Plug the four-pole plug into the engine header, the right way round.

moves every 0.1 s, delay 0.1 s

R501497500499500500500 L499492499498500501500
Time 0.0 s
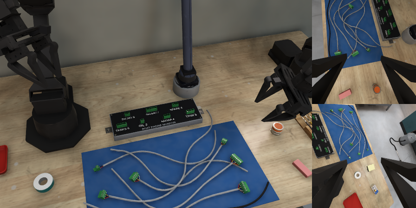C547 R444598361543581459492459409066 L567634375443582494490500599066

R501496498500495500500
R502495497501487502500
R502498494502477503500
R504502493504468505500
R506508492505463506500
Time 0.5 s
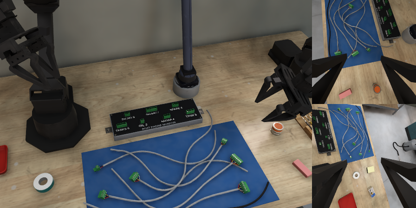C547 R445599360546583468508460409066 L568634375444582494490500599066

R508514492506460507500
R510520490507459507500
R512526489507458507500
R513531486506459508500
R514535483505459508500
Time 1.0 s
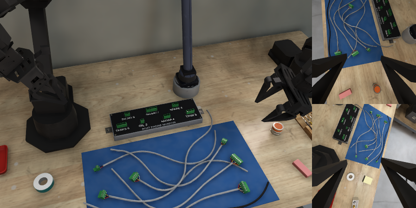C547 R448607357545589503561472426066 L568634375444582494490500599066

R515539482505459508500
R516542481505459508500
R516545481505459508500
R516546480505459508500
R517547480505459508500
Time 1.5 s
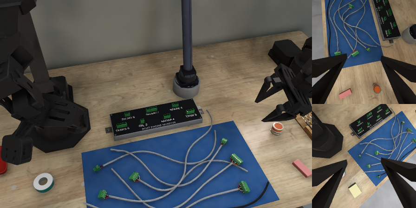C547 R453625350524592533595486471066 L568634375444582494490500599066

R517547480505459508467
R517548480504459508500
R517548481504458508500
R516547482504458508500
R516545483505458508500
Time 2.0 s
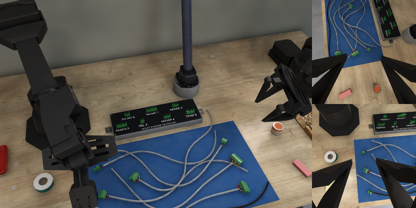C547 R459646344490589545596497528042 L568634375444582494490500599066

R515541484504459508500
R514538485504459508500
R513534486504460507500
R512530488504461507500
R508526491504463507500
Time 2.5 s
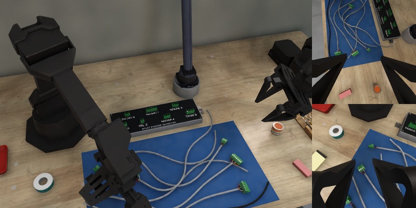C547 R464663340455582537565501576033 L568634375444582494490500599066

R505522494504465507500
R503517496504469506500
R501512497503474505500
R500507499502482504500
hold
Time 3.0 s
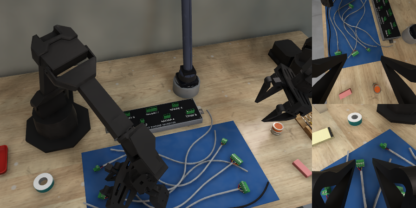C547 R466671338436575518526499597033 L568634375444582494490500599066

hold
R499499499
R499499499
R499502498499499499500
R498505495498499498500
R498510494497499497500
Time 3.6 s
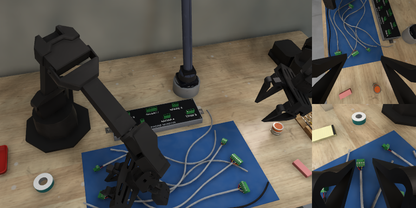C547 R466672338435574514520499598033 L568634375444582494490500599066

R497514493497500497500
R498515494498500497500
R498514495
R499511496499500498500
R499508497
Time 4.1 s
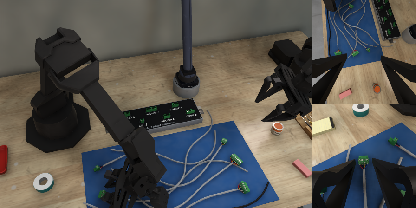C547 R465677336437577512520500598033 L568634375444582494490500599066

hold
R499502499
hold
hold
R499499499499500500496
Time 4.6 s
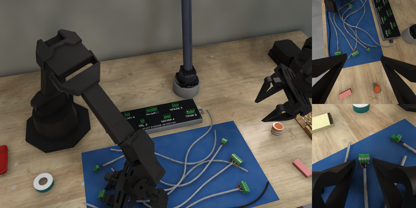C547 R465679336438577512519500598033 L568634375444582494490500599066

hold
R499499499499500500496
R499498499499500500496
R500498499499500500496
R500498499499500500496
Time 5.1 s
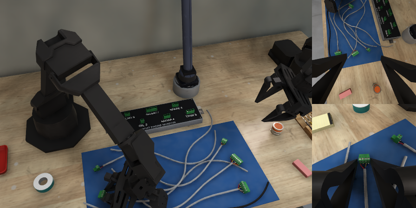C547 R465679336438577512519501598023 L568634375444582494490500599066

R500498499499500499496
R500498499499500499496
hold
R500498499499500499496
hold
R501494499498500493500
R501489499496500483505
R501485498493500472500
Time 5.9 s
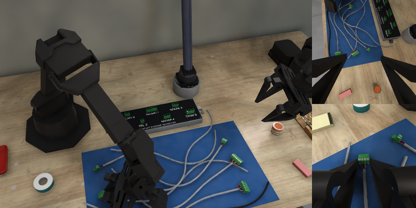C547 R465679336439579511519501598019 L567634375444582494490500599066

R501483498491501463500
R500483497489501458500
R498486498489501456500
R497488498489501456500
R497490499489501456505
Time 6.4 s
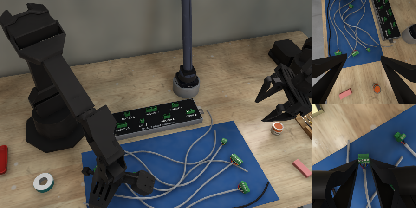C547 R464676336484599503518500598020 L568634375444582494490500599066

R497491499489502457500
R496493499489503457500
R494497500491505461496
R494499499494506472500
R497498498497507484497
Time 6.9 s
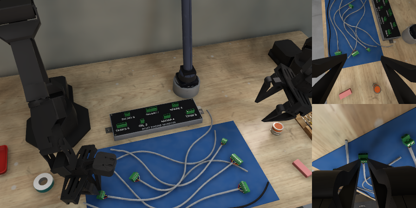C547 R462676337539592493514501599011 L568634375444582494490500599066

R500496498499506492497
R502495498499503497497
hold
R500496498499501499497
hold
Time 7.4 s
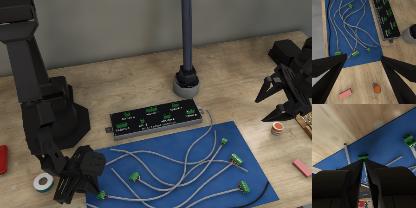C547 R461676337547588491520499598000 L567634375444582494490500599066

hold
R501497497
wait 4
R503492497500500506533
R504488496501499512500
R507486495502498521500
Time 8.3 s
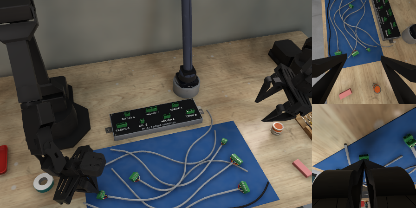C547 R461676337546588491521499598000 L567634375444582494490500599066

R507485495503495528500
R506485495503495532500
R505486495504494534500
R505487493504495535500
R505487492504496535500
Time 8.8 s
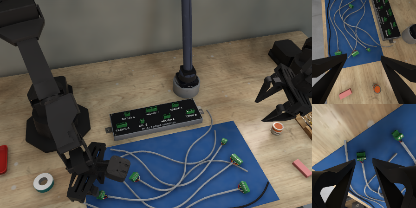C547 R463673337512599500521498598033 L567634375444582494490500599066

R506489493504496535500
R506491494504497535500
R506495495505497534500
R505498495505498533500
R504500496504498529500
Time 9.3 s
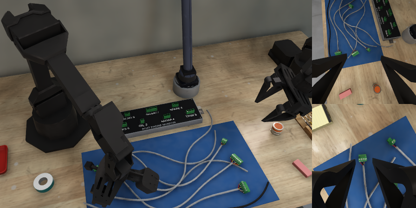C547 R465671336464593507518500598033 L567634375444582494490500599066

R503501496503498523500
R503500496501499514500
hold
R502497496499500502500
hold
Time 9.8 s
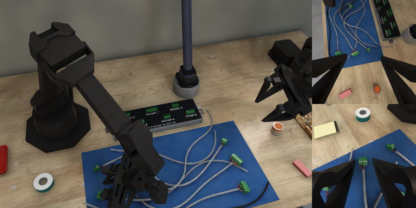C547 R465672336438578511516499599033 L567634375444582494490500599066

R502497497
R501502498
R500508498499499499500
R500512498498499499500
R499514499
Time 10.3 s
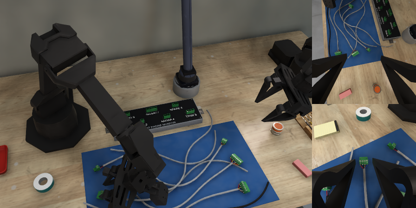C547 R465674336438577510516500599033 L567634375444582494490500599066

R499513499499499499500
R500512499499499499500
R500509499
R500506499
hold
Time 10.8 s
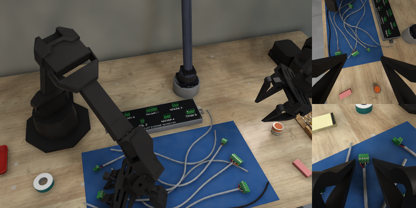C547 R465679336438578509515500599033 L567634375444582494490500599066

hold
hold
hold
R500499499499500500496
hold
R500499499499500500496
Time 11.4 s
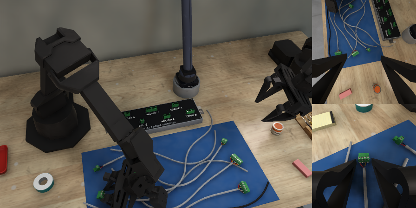C547 R465679336438578509515500599029 L567634375444582494490500599066

hold
R500499499499499500496
hold
R500498499499499500496
R500498500
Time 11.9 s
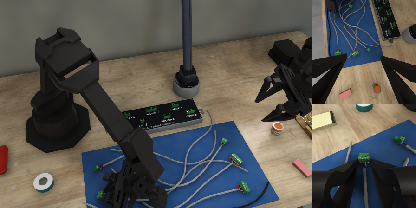C547 R465680336438578509515501599020 L567634375444582494490500599066

R500498500500500500496
hold
R501495499499500494496
R501489499497500484500
R501484498495500473500
R500482498493501464500
R500482497491501459500
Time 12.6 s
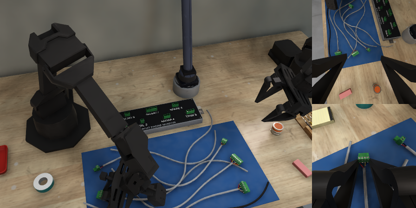C547 R465679336447585508514499599019 L567634375444582494490500599066

R498485497490501456500
R498488498490501456500
R497489498491502456500
R496491499491503457500
R495492498491503457500
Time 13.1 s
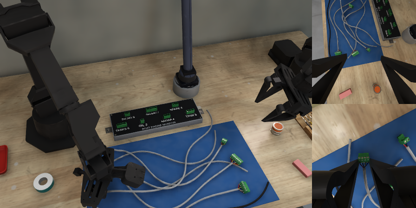C547 R464675336501600500512500599019 L567634375444582494490500599066

R493496499493505460500
R492501500496506466500
R492501499498507478500
R493497494498507495500
R495498495501505511500
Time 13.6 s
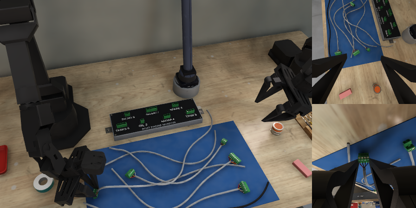C547 R460676336548587493512501599019 L567634375444582494490500599066

R496502499504501523500
R495502500505498530500
R493503500505497533500
R492503500505497534500
R492503499505496535500
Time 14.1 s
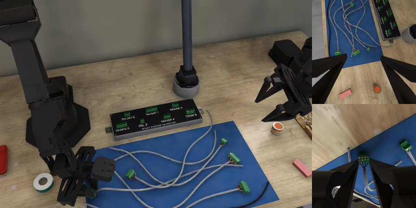C547 R459677337524597498519498598020 L567634375444582494490500599066

R492502498505496533500
R492501498505497531500
R492500497503499524500
hold
R495499496500500507500
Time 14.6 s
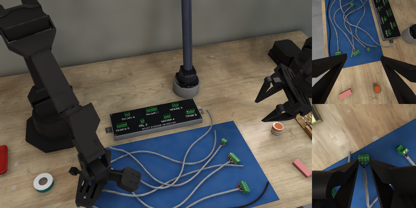C547 R458678337483598504517499599020 L567634375444582494490500599066

R497498496
hold
hold
R501493497497499490500
R502489498494498479500
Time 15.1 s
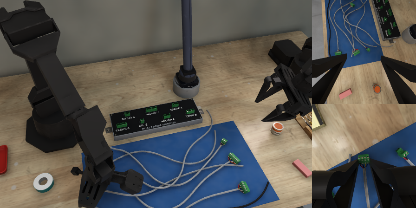C547 R457678337477597504516499599020 L567634375444582494490500599066

R504487498492498467500
R505487497490500461500
R505490497491502459500
R503494497492504459500
R500500499495505464500
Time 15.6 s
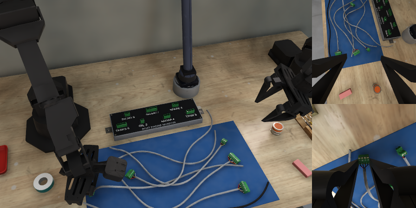C547 R458676337515599498510500599020 L567634375444582494490500599066

R497504500497506471500
R496501496498507487500
R495498493499506503500
R496500495502504517500
R495504498504500526500
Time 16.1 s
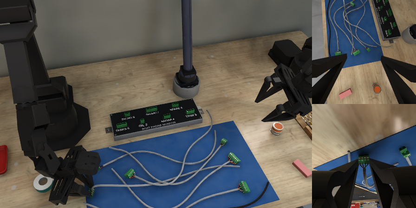C547 R457677337545589494514499599020 L567634375444582494490500599066

R493505499505498530500
R492505499505497532500
R490505500505497533500
R489504500505497534500
R489504499505498532500
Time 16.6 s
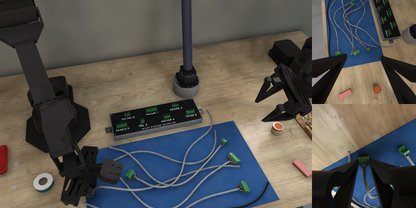C547 R458677337511599499517499599020 L567634375444582494490500599066

R490503499505499528500
R492502499503499519500
hold
hold
hold
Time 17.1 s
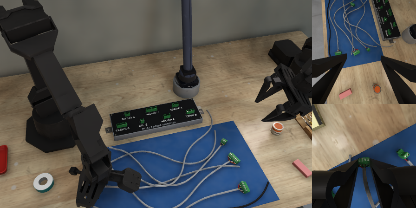C547 R457678337479598503515500599020 L567634375444582494490500599066

hold
R493501499501501504500
R492501499502501506500
R492501499502501507500
R491501499502502508500
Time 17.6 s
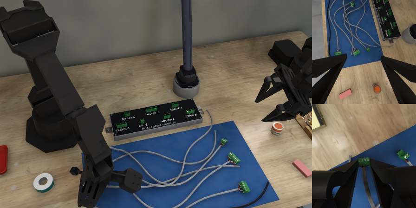C547 R456678337476597503514500599020 L567634375444582494490500599066

hold
hold
R490502499502502507500
R490502499502502509500
R489502499502502509500
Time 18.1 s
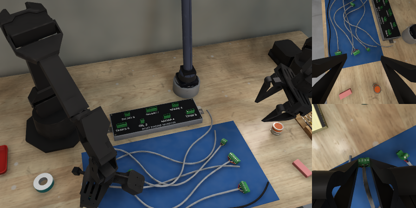C547 R456678337470595504515500599020 L567634375444582494490500599066

hold
hold
hold
hold
hold
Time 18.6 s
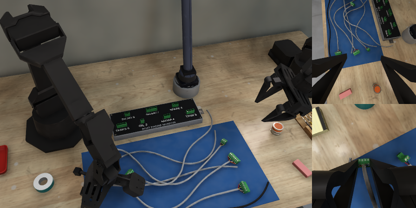C547 R455679337465594505515500599020 L567634375444582494490500599066

hold
R501490498499505500490
R507480499498510498500
R516473506497515497500
R525468515496519496500
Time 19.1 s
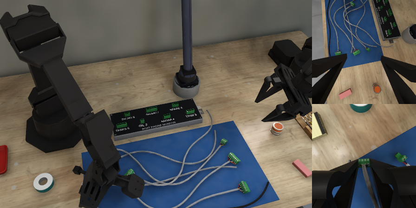C547 R455677338464593509521499598019 L567634375444582494490500599066

R534467526497520496500
R540469535498520497500
R544472541499520497500
R546474545499519496500
R546476547499518496500
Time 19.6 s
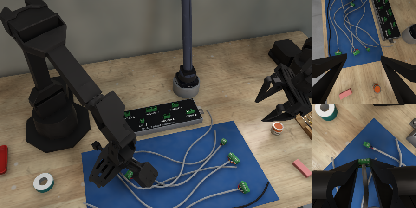C547 R467668351469593517549500587019 L567634375444582494490500599066

R546478548499516496500
R546482549500516497500
R546486550501516498500
R548489550501516498500
R549491550501516497500
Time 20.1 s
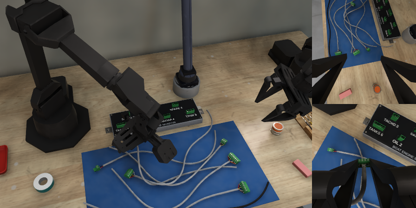C547 R483663371475594524569500573019 L567634375444582494490500599066

R549492551500517497500
R549492551500518497500
R548493549500519497500
R545495547501520497500
R539498541501521497500
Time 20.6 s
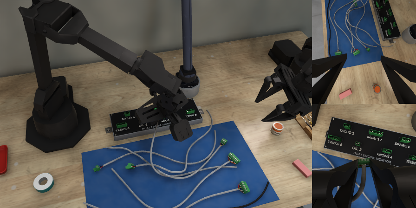C547 R500662391482594530585500552019 L567634375444582494490500599066

R533500533501521497500
R523500522501518496500
R514498513501515496500
hold
R502496504500505498500
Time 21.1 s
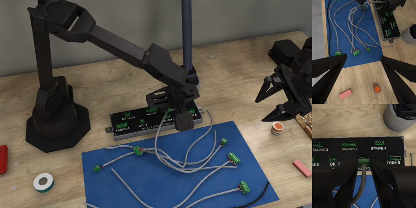C547 R509664401491594534596498528019 L567634375444582494490500599066

hold
hold
R501495502499500497500
R501498503498500497500
R500503504498500498500
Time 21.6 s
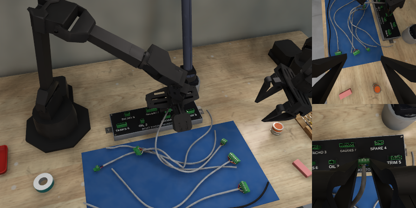C547 R509665402492594534597499526019 L567634375444582494490500599066

R500507505
R500509505499499499500
R500509504
R500507503
R500504502499500499500
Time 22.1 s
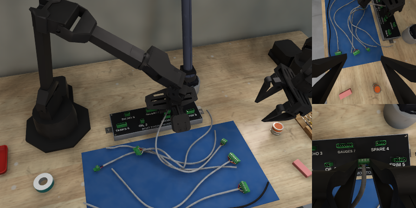C547 R509668403493594533597499526019 L567634375444582494490500599066

hold
hold
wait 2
R501499502500499499500
R502500502501499499500
R502501502
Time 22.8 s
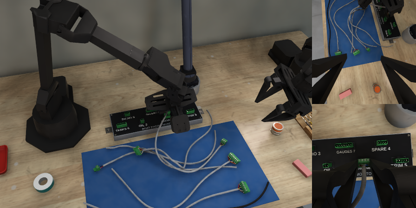C547 R509669403493594532597499526019 L567634375444582494490500599066

R501502502
R500502501
R499504499500500500500
R498506499
R497507499500500501500
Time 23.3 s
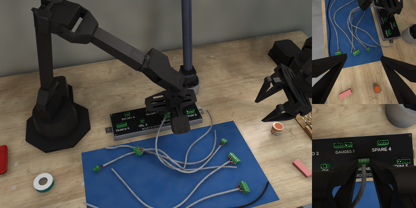C547 R509671404493594533596498526019 L567634375444582494490500599066

hold
R497506499
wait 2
R499502499
R500500499500500500510
R500499500500500500507
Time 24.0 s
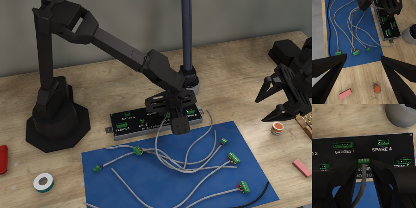C547 R509671404493594533596498526019 L567634375444582494490500599066

hold
hold
R501497500499500499500
R502492499493500497500
R504487498487500494500
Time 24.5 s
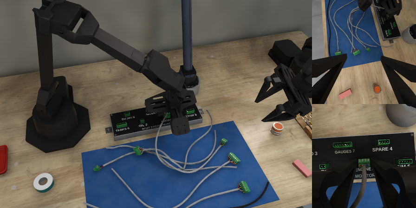C547 R509671404493594533596498526026 L567634375444582494490500599066

R505484498482499492500
R505482498481498492474
R503486498486498493500
R503488498
hold
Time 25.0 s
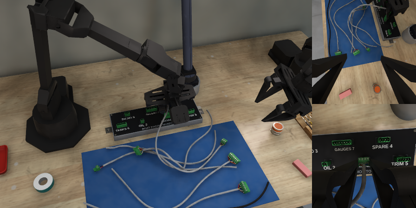C547 R509670403496599514596500526019 L567634375444582494490500599066

hold
hold
R502496498504499500500
R500503499508499503500
R497508498509499504500
R495513498506499504500
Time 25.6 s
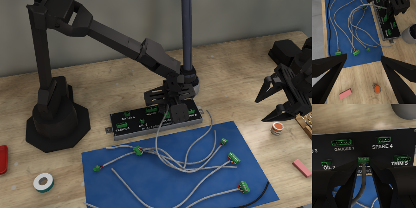C547 R509670403496599515596500527019 L567634375444582494490500599066

R494514499
R493514499500499504500
hold
hold
R495508499500499502500
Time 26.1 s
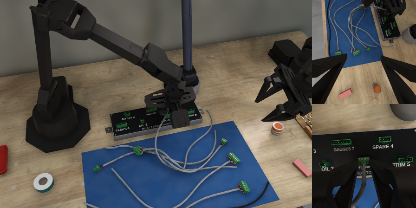C547 R509671403495598520596500527019 L567634375444582494490500599066

R498504499500499501500
R501499499500499500500
R504495499500499499500
R505494500
hold
R505494500500500498500
hold
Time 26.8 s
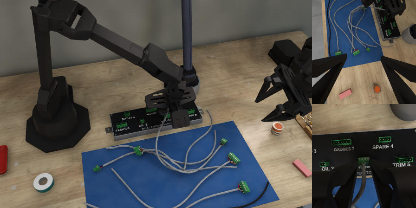C547 R509671403494598520596500527019 L567634375444582494490500599066

hold
R503495500500500498500
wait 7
R503495500500500498521
hold
hold
hold
hold
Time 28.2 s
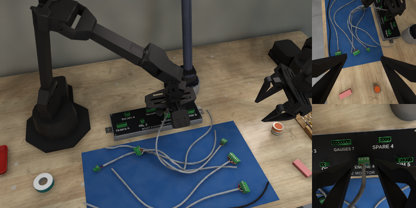C547 R509671403494598520596500527040 L567634375444582494490500599066

R504490499500500497500
R506482498499500496500
R507474497
R508467495
R508462494
R507460492
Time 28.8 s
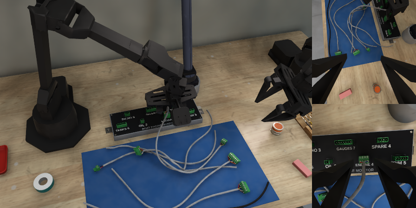C547 R509668402494598520596500527040 L567634375444582494490500599066

R506457491
R506454490
R506455490
R505458491
R505465493
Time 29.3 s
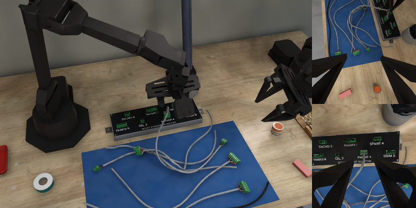C547 R510656399494598520596500527040 L567634375444582494490500599066

hold
hold
hold
R502486498499500495486
R494488497496494494500
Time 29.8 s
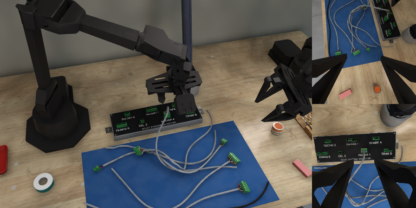C547 R510652398494598520596500527039 L567634375444582494490500599066

R484490494492488493500
R471495488486479492500
R462498483482473490500
R459501475479470489500
R459505469478469488500
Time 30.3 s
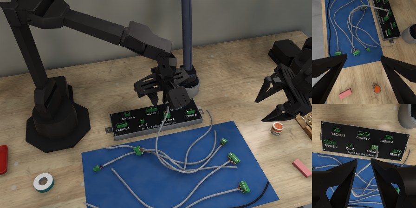C547 R501652394498600505587499549026 L567634375444582494490500599066

R463510465478469488500
R467515465478469488500
R473518466478470489500
R480520468479470489500
R488521473480471490500
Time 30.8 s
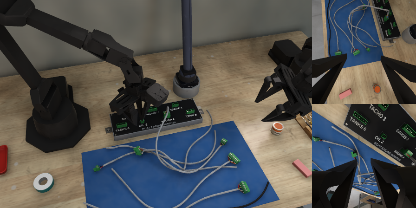C547 R487658381516596479558508581026 L567634375444582494490500599066

R494521478482473490500
R498519485486479493500
R501516491490485496500
R501510496494491498500
R501506498
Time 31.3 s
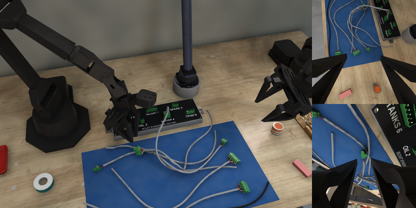C547 R485667374533589467533522592026 L567634375444582494490500599066

hold
hold
R503504498499500498500
R505508497499500497500
R507512495
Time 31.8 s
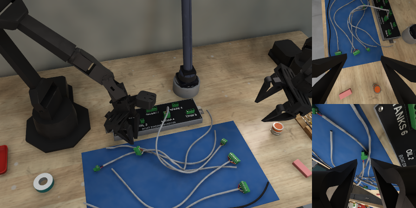C547 R485668374534588466531523592026 L567634375444582494490500599066

R507514494499499497500
R507514494
R506512495
R505509496500499498500
R503506497
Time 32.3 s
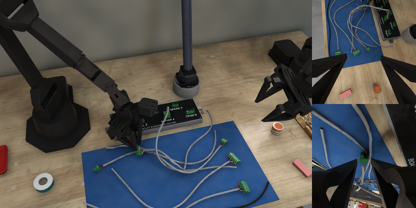C547 R488674372537587466532523592026 L567634375444582494490500599066

R502503498500499499500
hold
hold
hold
R500500500500500499474
hold
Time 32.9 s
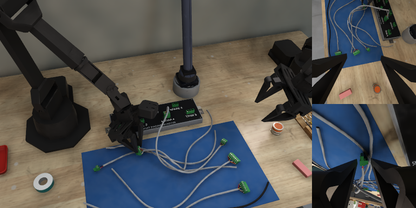C547 R488675371537586466531522592026 L567634375444582494490500599066

hold
hold
R501498499
R504492496505500499500
R506487492510500497500
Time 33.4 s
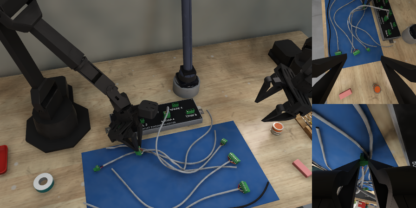C547 R488675371538586466531522592014 L567634375444582494490500599066

R506487487516502497500
R506488484520505497500
R505491484523506498500
R504493482528507499500
R505494478532506500500
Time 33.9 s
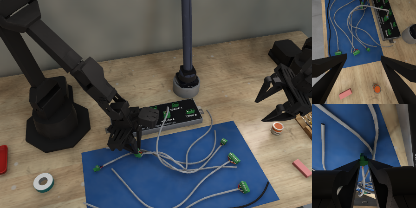C547 R488673367536592483527507596014 L567634375444582494490500599066

R506494474535506499500
R507494472535506498500
R506495473535505498500
R505496474535504499500
R504498477535503500500
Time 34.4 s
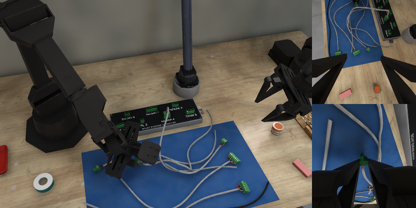C547 R488674359533591524533465588014 L567634375444582494490500599066

R504500480533502500500
R503501485529502500500
R503501489523501500500
R503499493514501499500
R504497495507501499500
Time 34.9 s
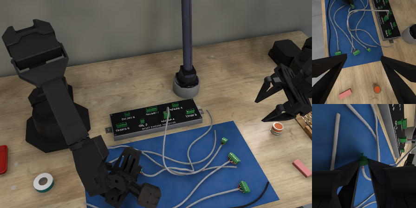C547 R488675353532573560536432563014 L567634375444582494490500599066

hold
hold
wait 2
R501494501499500498500
R500493506498500498500
R499493510
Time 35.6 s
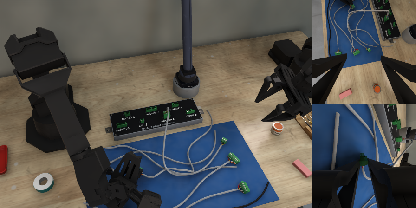C547 R488676353532569565537428559014 L567634375444582494490500600066

R500493511497500498500
R501493507
hold
hold
hold
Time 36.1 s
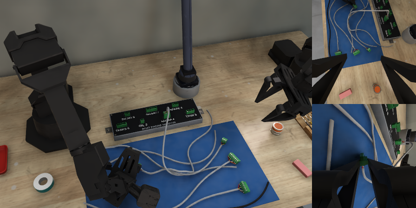C547 R487676356532569565536428559014 L567634375444582494490500599066

R502496498499500499500
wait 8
R502496498499500499511
hold
hold
hold
R501496496
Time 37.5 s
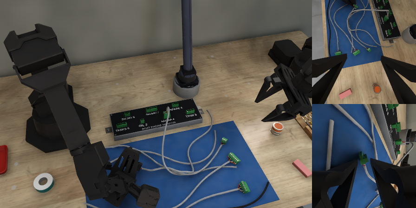C547 R487676356532569565537428559025 L567634375444582494490500600066

R499496491
R498497487
R496497483
R496496484497501498500
R495491485493504496500
R493485486489508494500
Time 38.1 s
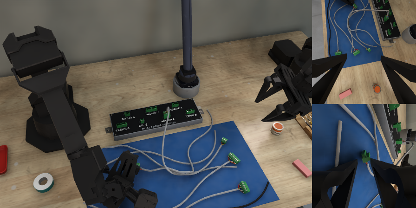C547 R485676353532569565537428559025 L567634375444582494490500600066

R489478486485512492500
R486472486482514491515
R483469487481515491500
R480467490481515491500
R478465492481515491500
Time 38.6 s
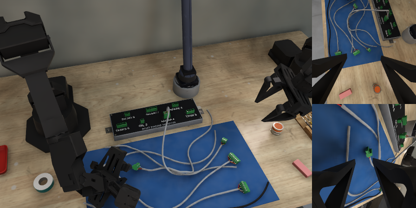C547 R481671349546575547540435565038 L567634375444582494490500600066

R477465494481516491500
R477466495481516492500
R478468497481516492500
R479470498481515492500
R482474499481515492500
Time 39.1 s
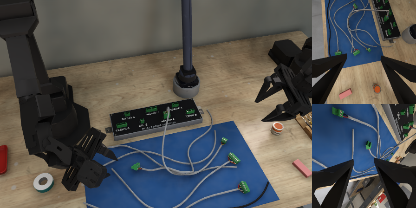C547 R471659346561578518548447570040 L567634375444582494490500600066

R485477499481516492500
R489482499483515492500
R493487499486512493500
R496491499489509495500
hold
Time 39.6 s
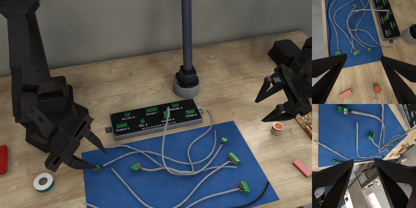C547 R465651346569572488557458571040 L567634375444582494490500600066

hold
hold
R501497499
R502496499496500502495
R505493498492498507500
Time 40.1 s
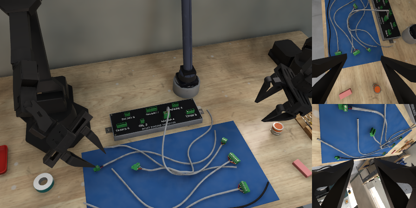C547 R465651346569570481559460570040 L567634375444582494490500600066

R510494501487496515500
R517498506482493522500
R524502510479491526500
R530509514479490527500
R534513516480489526500
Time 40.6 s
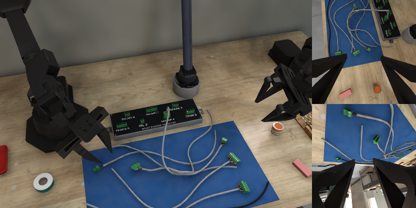C547 R469654350551582475563485576035 L567634375444582494490500600066

R537518517480487528500
R539522517478486531500
R538523515477486533500
R535522511476486533500
R528517506478488529500
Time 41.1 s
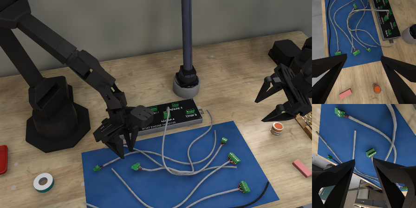C547 R482664359519589459550528582035 L567634375444582494490500600066

R520512501482490523500
R513506498488494515500
R509501497493497508500
hold
hold
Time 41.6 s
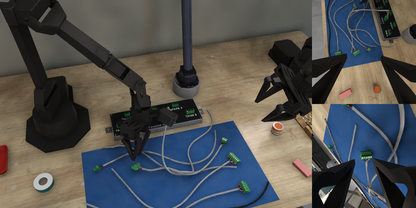C547 R487670360500582443530554578035 L567634375444582494490500600066

hold
R503502498
R502507497499499499500
R502512495
R500514493
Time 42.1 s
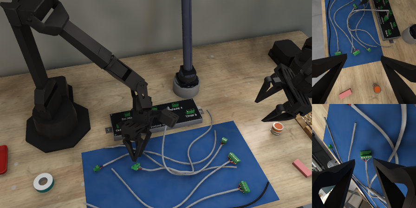C547 R488671360500582442530555578035 L567634375444582494490500600066

R500513492
R501511493500500499500
R501508495
R501505496
hold
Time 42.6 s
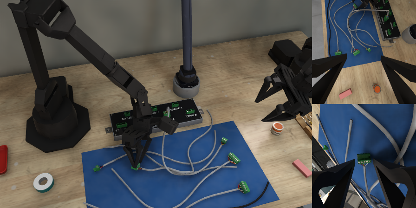C547 R488676358501582443530555578035 L567634375444582494490500600066

hold
hold
hold
R500500499500500500465
hold
hold
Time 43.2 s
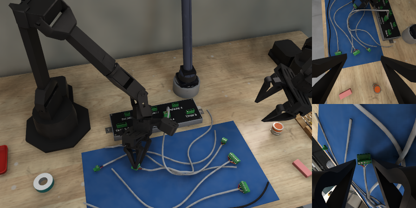C547 R488676357500582443529555578027 L567634375444582494490500600066

hold
R502496499502501497500
R506490498507503493500
R507488496514505488500
R507488495521508484500
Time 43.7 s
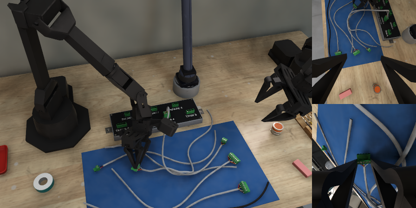C547 R488676357501584446530551580024 L567634375444582494490500600066

R507489492526511481500
R506491491530513480500
R505493491532514480500
R504497492534515481500
R503497493534516482500
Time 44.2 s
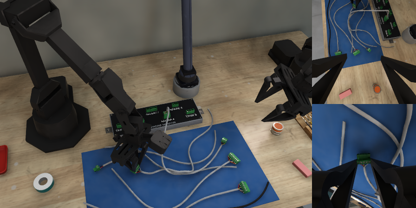C547 R487677355512597481546511588024 L567634375444582494490500600066

R504496493534516482500
R504494493532515483500
R505492493528514484500
R506491493517511489500
R507491493502506498500
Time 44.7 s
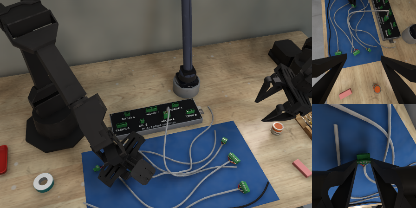C547 R486677354532593520558464574024 L567634375444582494490500600066

R508492494489501506500
R508494496480497512500
R509492495477494512500
R508491494479493510500
R507491493483494506500
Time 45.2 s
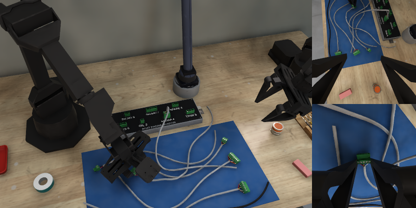C547 R486678354520598508563481575024 L567634375444582494490500600066

hold
hold
hold
hold
R504496498499500498500
R501500500500500499516
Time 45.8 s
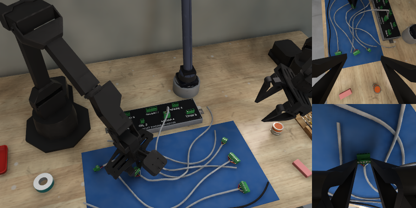C547 R487678353514599499560493580024 L567634375444582494490500600066

R501501500
hold
R500501500
R500499500499501499500
R500491499498501496500
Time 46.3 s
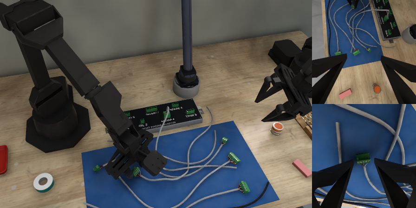C547 R487678353514599499560492580040 L567634375444582494490500600066

R500482498495501493500
R498471496492501488500
R494464495490501485500
R487461494489502483500
R481459493488502482500
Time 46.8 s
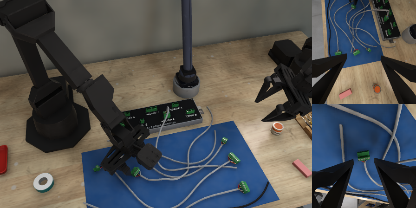C547 R485673353522597494560492580040 L567634375444582494490500600066

R475457493488502481500
R472458493487502481500
R470461494488503481500
R470465496488503481500
R473470497489503480500
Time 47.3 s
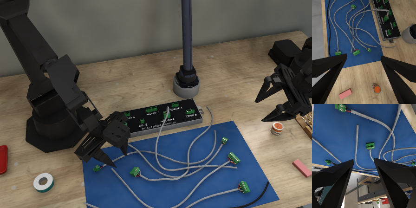C547 R476658351544587479558490581040 L567634375444582494490500600066

R478475497489503480500
R485482497490504482500
R492488497492504486500
R497493498495504490500
R499495498
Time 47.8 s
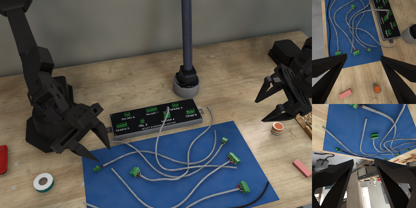C547 R467650350562571466557490582040 L567634375444582494490500600066

hold
hold
hold
hold
hold
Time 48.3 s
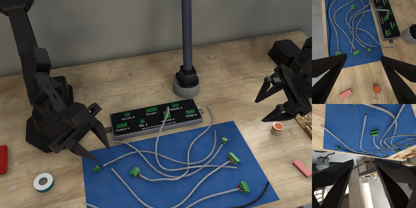C547 R467649349564568464558488580040 L567634375444582494490500600066

hold
hold
hold
hold
hold
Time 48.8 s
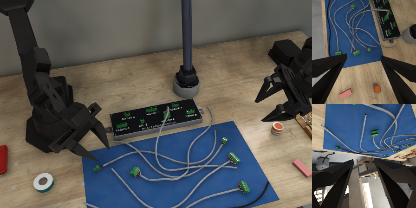C547 R467649349564568464558488580040 L567634375444582494490500600066

done
